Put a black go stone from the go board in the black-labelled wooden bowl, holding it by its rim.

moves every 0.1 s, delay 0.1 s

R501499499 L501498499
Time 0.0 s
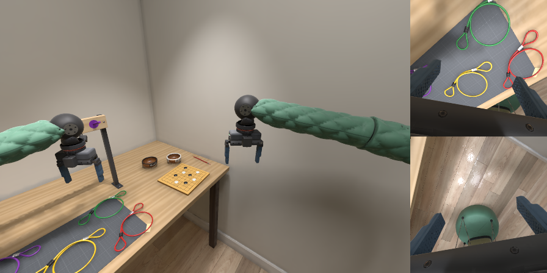C522 R536585393500600500600500506110e648547337 L385599378500600500600500507110e314563275

R501501499 L501500499
R501507499e497510503 L501506499e502510506
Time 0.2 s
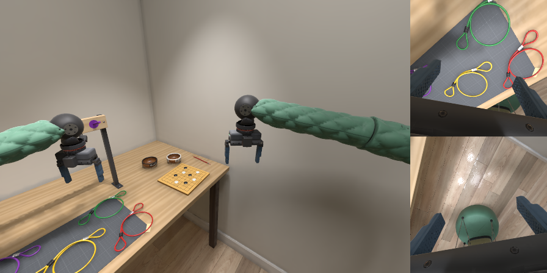C522 R536585393500600500600500506110e648547337 L385599378500600500600500507110e314563275

R501514499e497518503 L501513499e503518506
R501520499e497524503 L501520499e502522506
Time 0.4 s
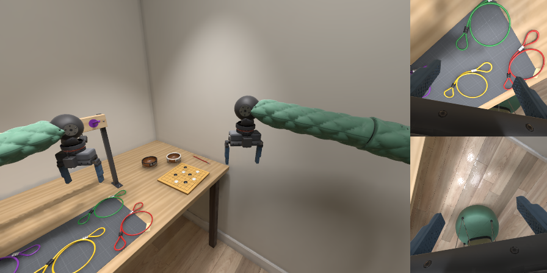C522 R536586393500600500600500506110e648548337 L385599379500600500600500507110e314564275

R501524499e497526503 L501524500e502523505
R501525499e497527503 L501524499e502525505
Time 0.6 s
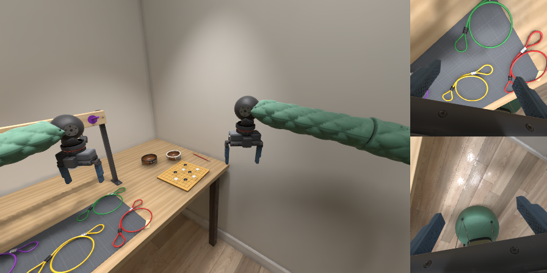C522 R536586393500600500600500506110e648547337 L385600379500600500600500507110e314563275

R501523499e497526503 L502522499e502525506
R501520499e497525503 L501520499e502525506
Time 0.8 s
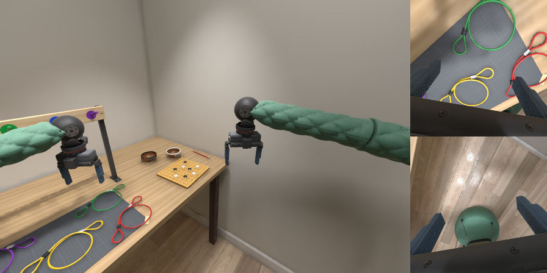C522 R536587393500600500600500506110e648547337 L385600379500600500600500507110e314562275

R501521499e497525503 L501520499e502525506
R501521499e497525503 L501520499e502524505
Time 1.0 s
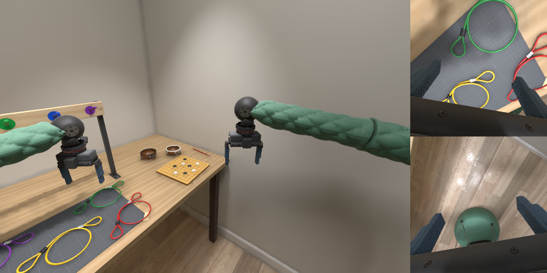C522 R536587393500600500600500506110e648548337 L385600379500600500600500507110e314564275

R501520499e497524503 L501519499e502523505
R501517499e497522503 L501517499e502522506
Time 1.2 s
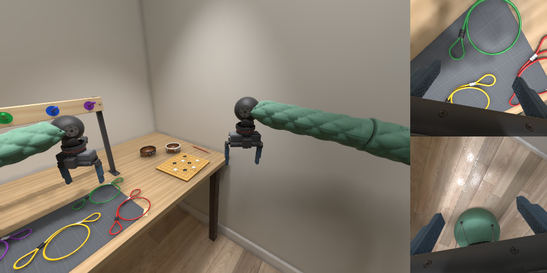C522 R536587393500600500600500506110e648547337 L385600379500600500600500507110e314563275

R501511499e496518503 L501511499e503519506
hold
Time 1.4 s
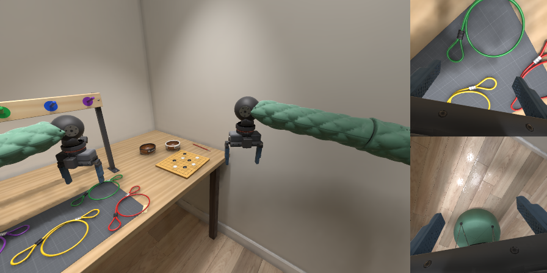C522 R536586393500600500600500506110e648547337 L385600379500600500600500507110e314563275

hold
R501498499
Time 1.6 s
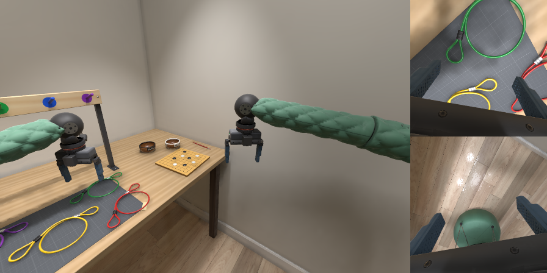C522 R536584393500600500600500506110e648547337 L385598379500600500600500507110e315563275

hold
hold
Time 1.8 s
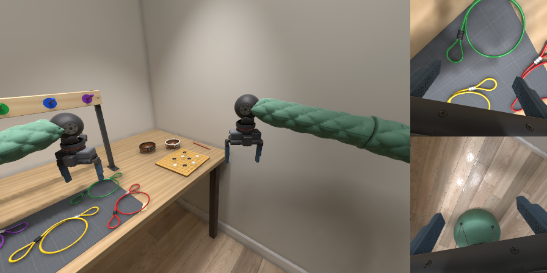C522 R536585393500600500600500506110e648547337 L385598379500600500600500507110e314563276

L507500506
L514500513
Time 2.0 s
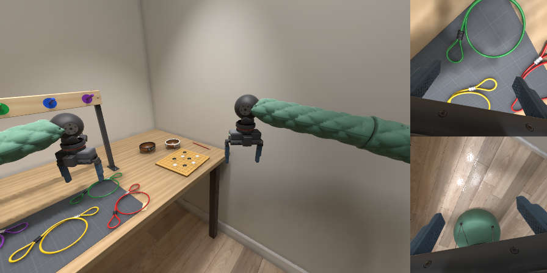C522 R536585393500600500600500506110e648547338 L386598380500600500600500507110e315563277

L523500522
L529500528500500500491
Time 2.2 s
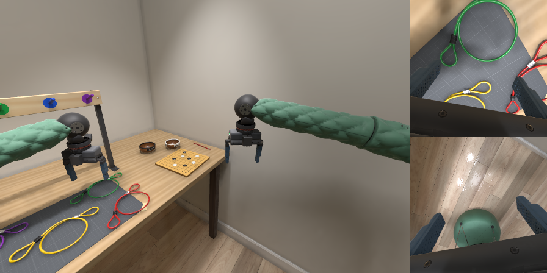C522 R536585393500600500600500506110e648547338 L390599385500600500600500507110e318564283

L534501533
L536501536501500501480
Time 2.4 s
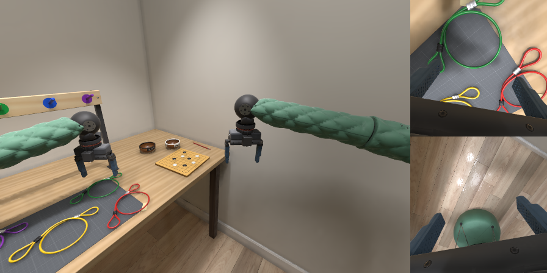C522 R536585393500600500600500506110e648547337 L395599390500600499600500507109e320564288

L537500538
L537500537501500500489e532500545
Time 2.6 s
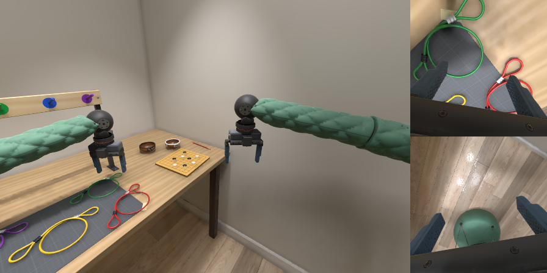C522 R536585393500600500600500506110e648547337 L405600400500600500600500507090e329565302

L537501536
L537501537501500500490
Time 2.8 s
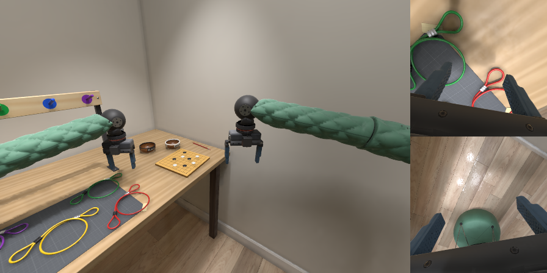C522 R536586393500600499600500506110e648548337 L411601406500600500600500507079e331566306

L538502538
R500499499 L537501538500500500489
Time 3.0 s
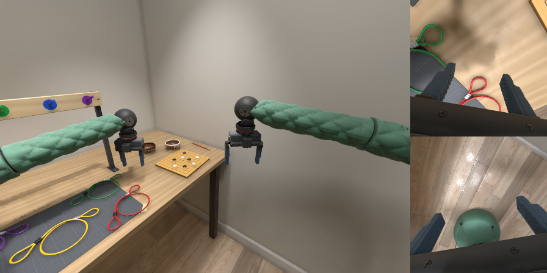C522 R536586393500600500600500506110e648547337 L418602415500600500600500507069e339566315

L537501537e542500539
L536501536501500500489e543498536
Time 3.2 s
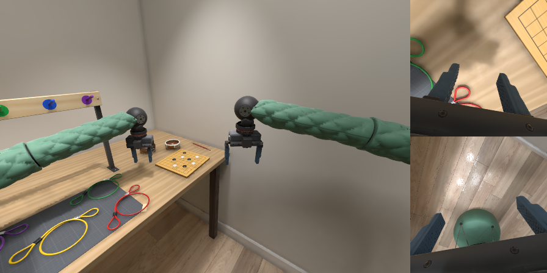C522 R536585393500600500600500506110e648547337 L428602425500600499600500507058e351564327

L535499537
L536499537501500500491
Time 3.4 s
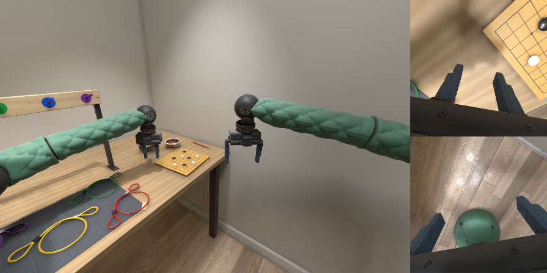C522 R536586393500600500600500506110e648547337 L436603433500600499600500507047e359565334

L536503536
L533501534
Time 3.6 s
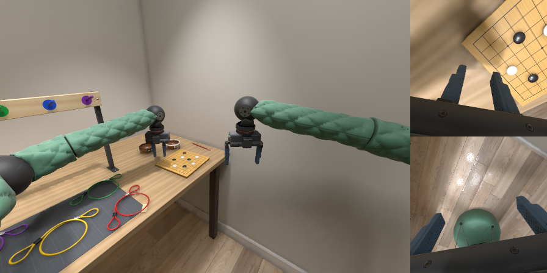C522 R536587393500600500600500506110e648547337 L442604440500600499600500507038e364565338

L527500528
L522499523
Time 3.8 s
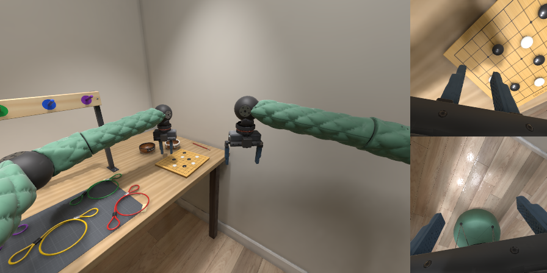C522 R536587392500600499600500506110e647547336 L450605448500600499600500507038e377565345

L515499516
R499498499 L509499510
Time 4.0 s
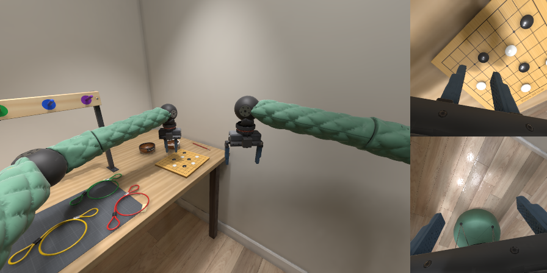C522 R536586392500600500600500506110e647547336 L453605452500600499600500507038e381565347

L504499504
hold
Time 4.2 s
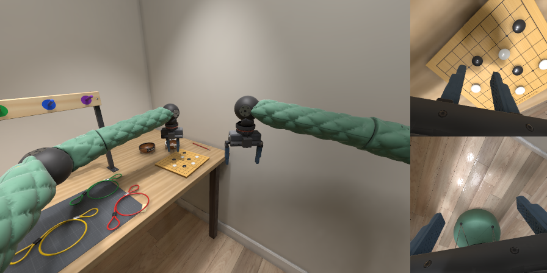C522 R536586392500600500600500506110e647547336 L455605454500600499600500507038e384564349

L499498499
hold
hold
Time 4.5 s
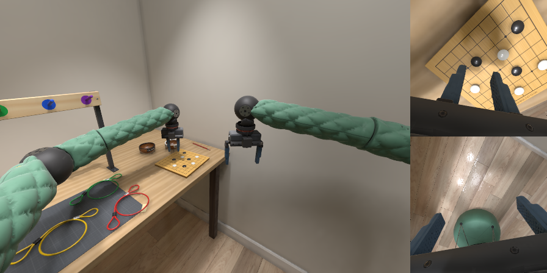C522 R536586392500600500600500506110e647547337 L455605454500600500600500507038e385564349

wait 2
L498497498
hold
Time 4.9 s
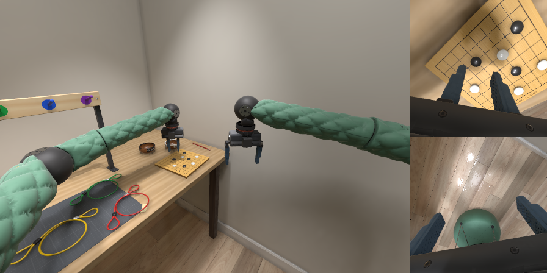C522 R536586392500600500600500506110e647547337 L455605454500600500600500507038e384564349

L498498498
hold
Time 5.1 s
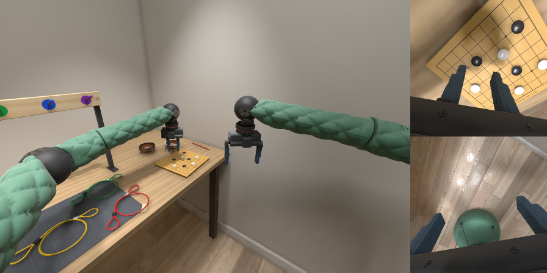C522 R536586392500600500600500506110e647547337 L455604454500600500600500507038e384564349

hold
L499506499
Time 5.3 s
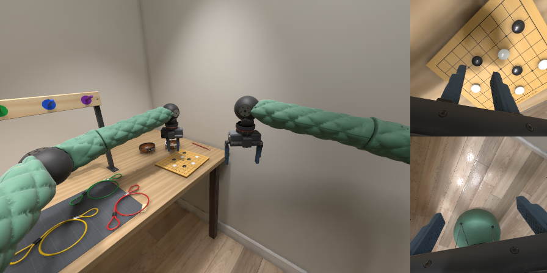C522 R536586392500600500600500506110e647547337 L454604453500600500600500507038e384564349

L498514498501501500500
L497519498
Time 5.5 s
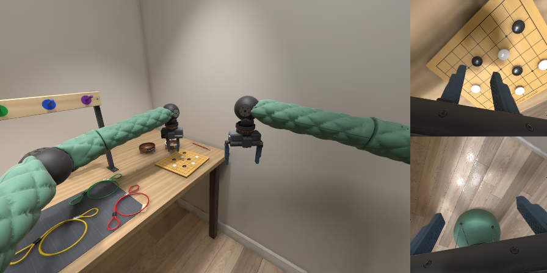C522 R536586393500600500600500506110e647547337 L454606454500600500600500507038e384565349

L497520498
L499520498
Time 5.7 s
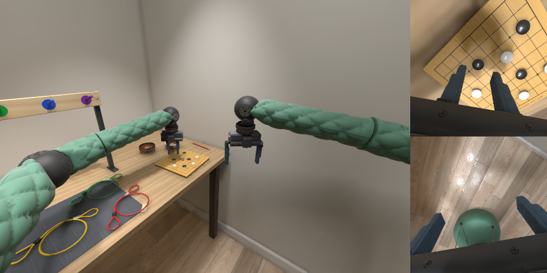C522 R536586393500600500600500506110e647547337 L454611453500600501600500506038e383569348

L499515498
L500510499
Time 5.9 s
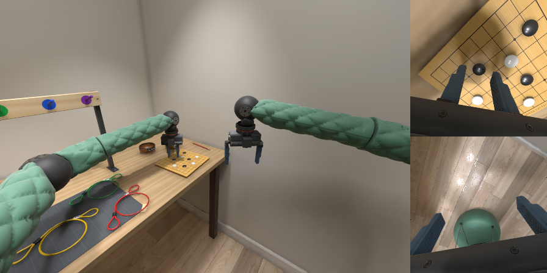C522 R536586392500600500600500506110e647547337 L454615453500600500600500506038e383570348

L499507499
L500503499
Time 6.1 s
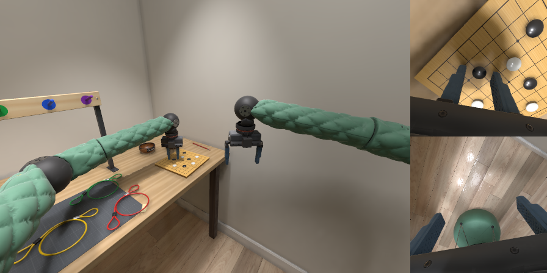C522 R536586392500600500600500506110e647547336 L454617453500600500600500506038e383571348

hold
L500499499500500500462
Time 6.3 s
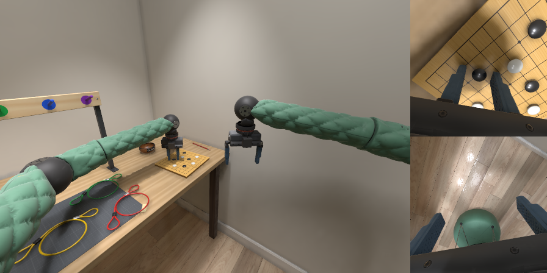C522 R536586392500600500600500506110e647547337 L454619453500600500600500506038e383572348

hold
L499498499
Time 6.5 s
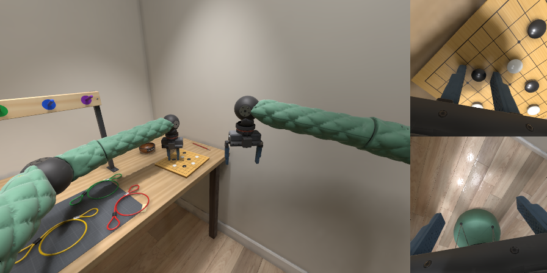C522 R536586392500600500600500506110e647547337 L454619453500600500600500506038e383572348

hold
hold
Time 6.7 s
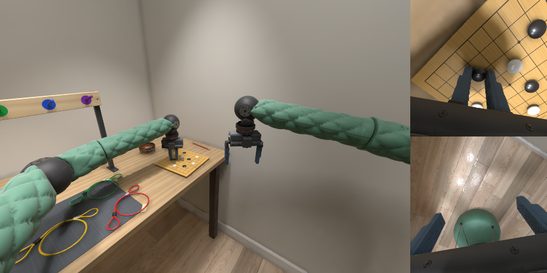C522 R536586392500600500600500506110e647547337 L454619453500600500600500506020e383572348

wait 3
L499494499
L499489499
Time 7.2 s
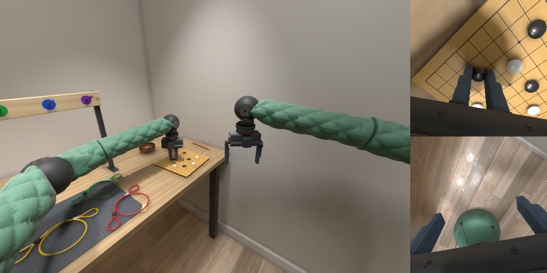C522 R536586392500600500600500506110e647547337 L454619453500600500600500506020e383572348

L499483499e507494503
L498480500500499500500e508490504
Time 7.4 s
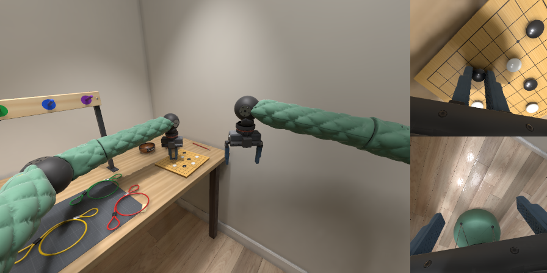C522 R536586392500600500600500506110e647547336 L454616453500600500600500506020e383570348

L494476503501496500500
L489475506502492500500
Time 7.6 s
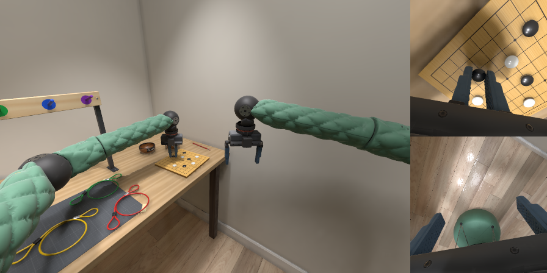C522 R536586392500600500600500506110e647547336 L453613453500600500600500506021e383568348

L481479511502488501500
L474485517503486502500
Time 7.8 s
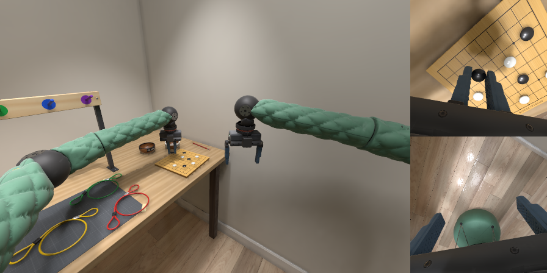C522 R536586392500600500600500506110e647547337 L451607455499600502599500512022e382566348

L469491521504484502500
L465496523504482502500
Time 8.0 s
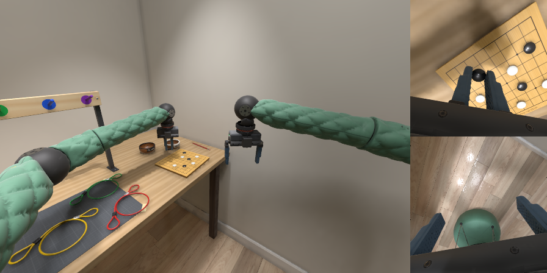C522 R536586393500600500600500506110e647547337 L446604459498600503597501522020e383564348

L465498522504482502500
L465498522504483502500e513496506
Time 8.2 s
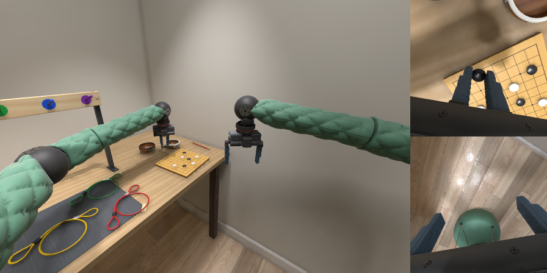C522 R536586393500600500600500506110e647547337 L439603464496600506593502536020e383563348

L465498522504483502500
L465498523504483502500
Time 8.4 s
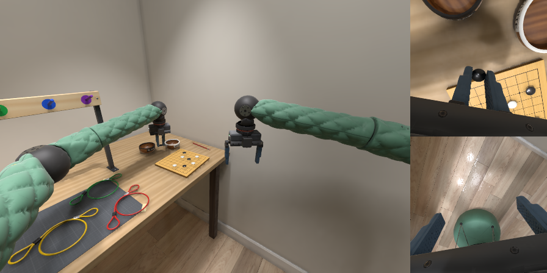C522 R536586392500600500600500506110e647547336 L429603470493599508587502550020e384561349

L464498523504482502500
L466499522504483502500
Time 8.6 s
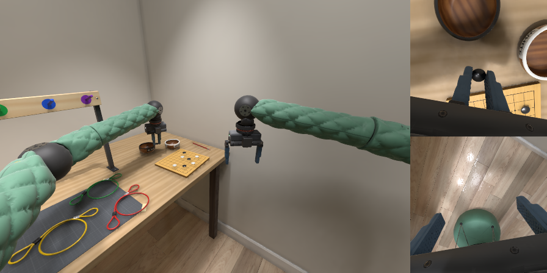C522 R536586392500600500600500506110e647547337 L422603475491599509579502561020e387560350

L469499520504484502500
L474500516504487502500
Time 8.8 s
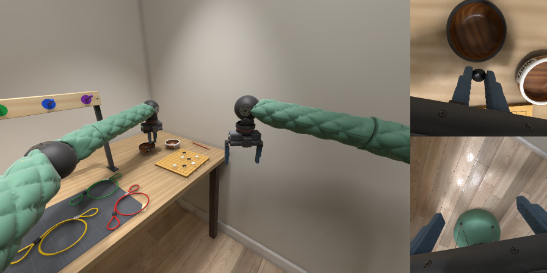C522 R536586392500600500600500506110e647547336 L416603479489599510573501569020e389560351

L479503512503491502500
L484505508502494501500
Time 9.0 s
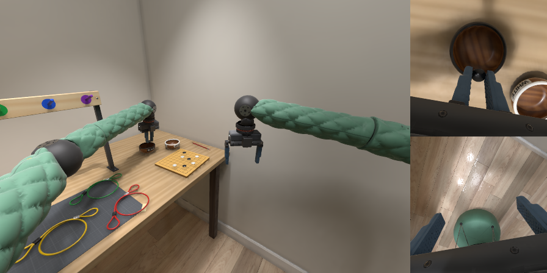C522 R536586392500600500600500506110e647547336 L410604483487598511565500576020e392559352

L491506504
L495506501
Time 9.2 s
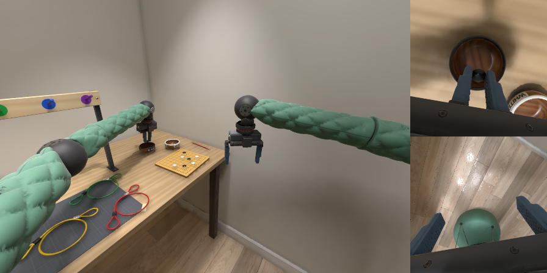C522 R536586392500600500600500506110e647547336 L407605485485598511561500579020e395560353

hold
hold
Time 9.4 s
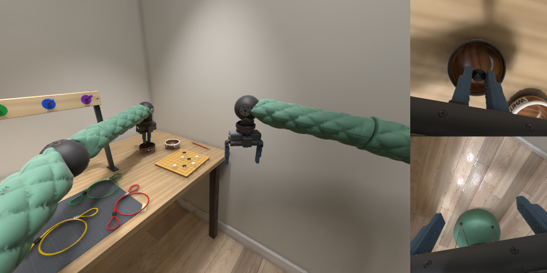C522 R536586392500600500600500506110e647547336 L405607486485598512561500579020e396560353

hold
L500505497500499500500
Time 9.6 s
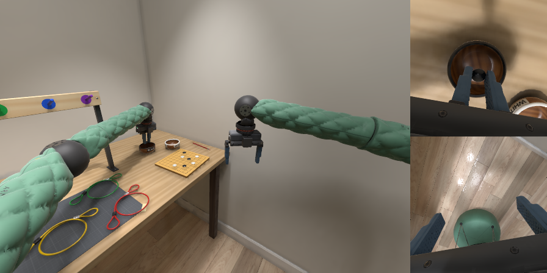C522 R536586392500600500600500506110e647547336 L405607486485598512561500579020e396560353

L500513497
L500517498
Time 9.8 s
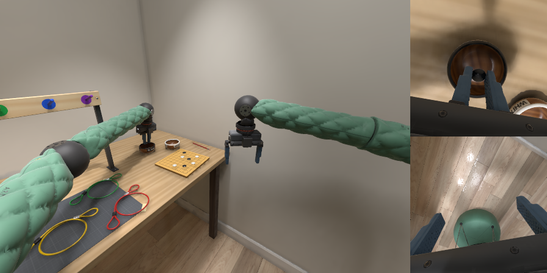C522 R536586392500600500600500506110e647547336 L405609486485598511560500580020e396561353

L500516498e517508504
L500514497
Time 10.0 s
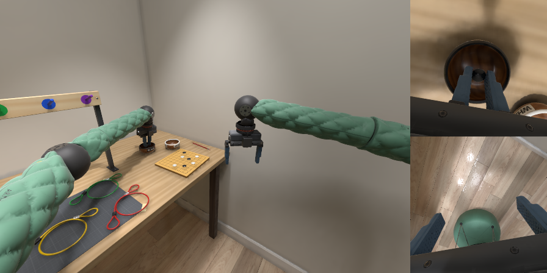C522 R536586392500600500600500506110e647547336 L406614486485598511560500580020e395564353

L499511497
L500509497
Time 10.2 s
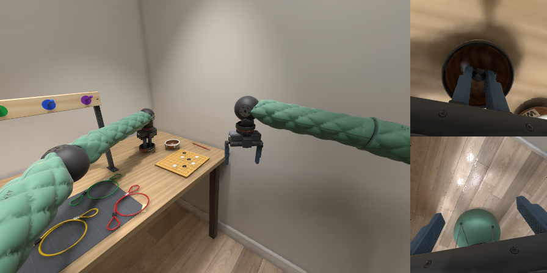C522 R536587392500600500600500506110e647547336 L405617486485598511560500580020e395565353

L500506498
hold
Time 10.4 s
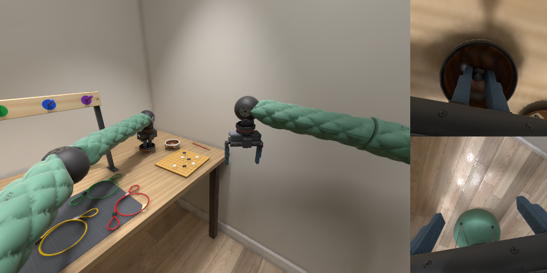C522 R536587392500600500600500506110e647547336 L405619486485598511560500580020e395566353

hold
hold
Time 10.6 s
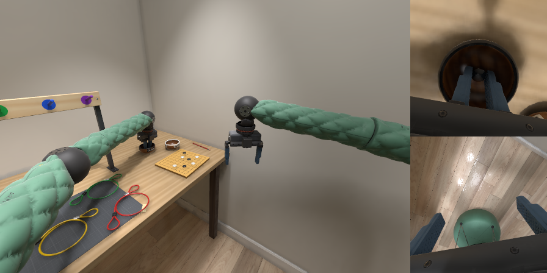C522 R536587392500600500600500506110e647547336 L406619486485598511560500580020e395566353

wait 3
L501498498
hold
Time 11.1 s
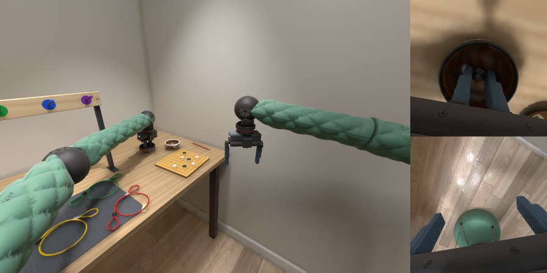C522 R536587392500600500600500506110e647547336 L406619486485598511560500580020e395566353

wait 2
L499499497500500500510
L499499497500500500507
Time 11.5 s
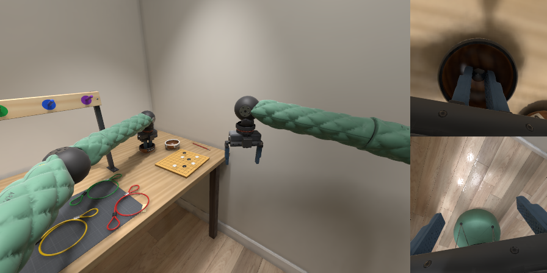C522 R536587392500600500600500506110e647547336 L406619486485598511560500580020e395566353

hold
L500498498
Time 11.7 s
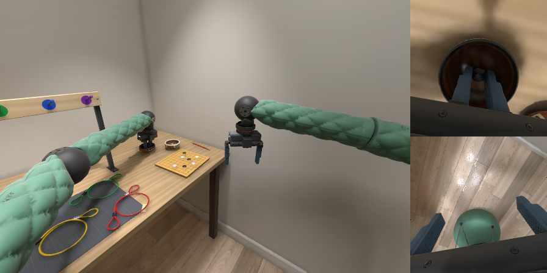C522 R536587392500600500600500506110e647547336 L406619486485598511560500580024e395566353

L500492498
L500483498
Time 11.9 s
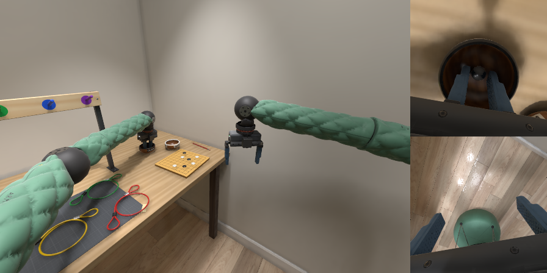C522 R536587392500600500600500506110e647547336 L406619486485598511560500580027e395566353

L503471496
L510460491
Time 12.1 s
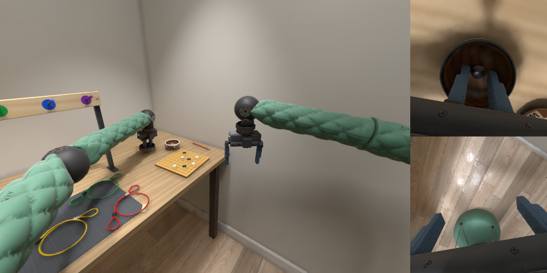C522 R536587392500600500600500506110e647547336 L406616485485598511560500580027e395565353

L519459484500500500520
L528468478e497490499
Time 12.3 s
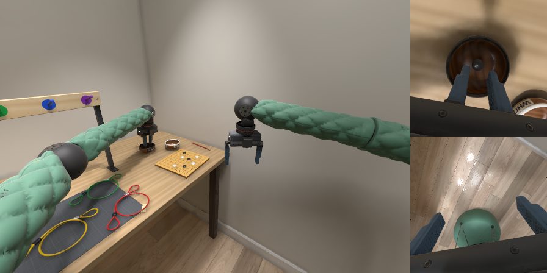C522 R536587392500600500600500506110e647547336 L408608484485598511560500580027e393561352

L529479478500500499540
L522488484500500499540
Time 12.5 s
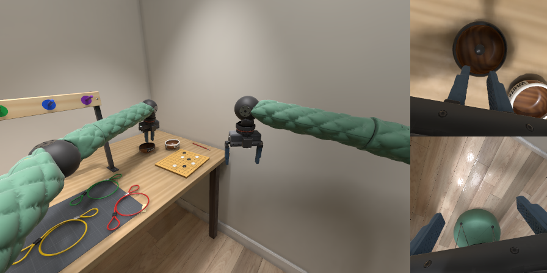C522 R536587392500600500600500506110e647548336 L415600479484598512560500580046e388558350

L512494490500500500523
hold
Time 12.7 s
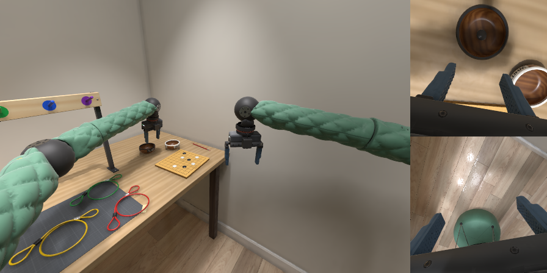C522 R536587392500600500600500506110e647548337 L419599477485598512560499580076e387558350

hold
hold
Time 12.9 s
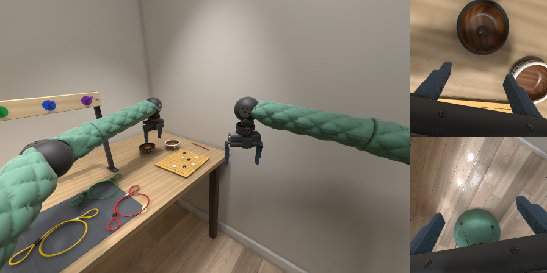C522 R536587392500600500600500506110e647548336 L420598476484598512561500580080e386558350

hold
hold
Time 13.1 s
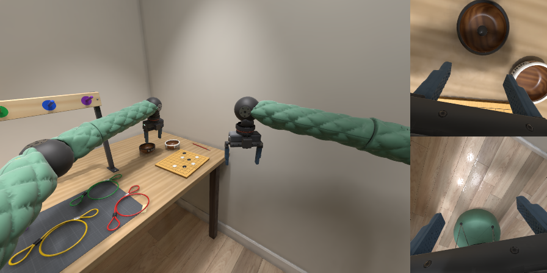C522 R536587392500600500600500506110e647548336 L420598476484598512561500580080e386558350

hold
hold
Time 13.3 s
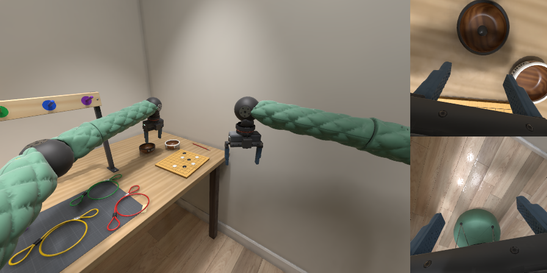C522 R536587392500600500600500506110e647548336 L420598476485598512561500580080e386558350

hold
hold
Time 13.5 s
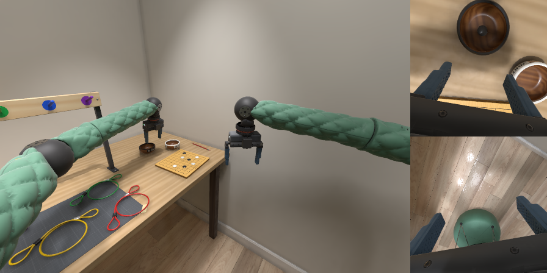C522 R536587392500600500600500506110e647548336 L420598476485598512561500580080e386558350

hold
hold
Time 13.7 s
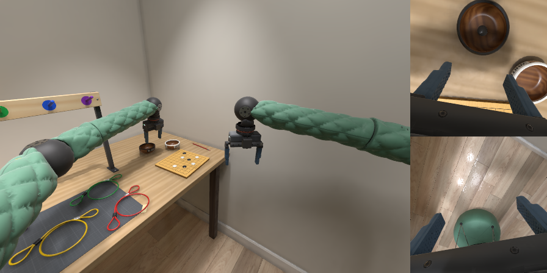C522 R536587392500600500600500506110e647548336 L420598476485598512561500580080e386558350

done
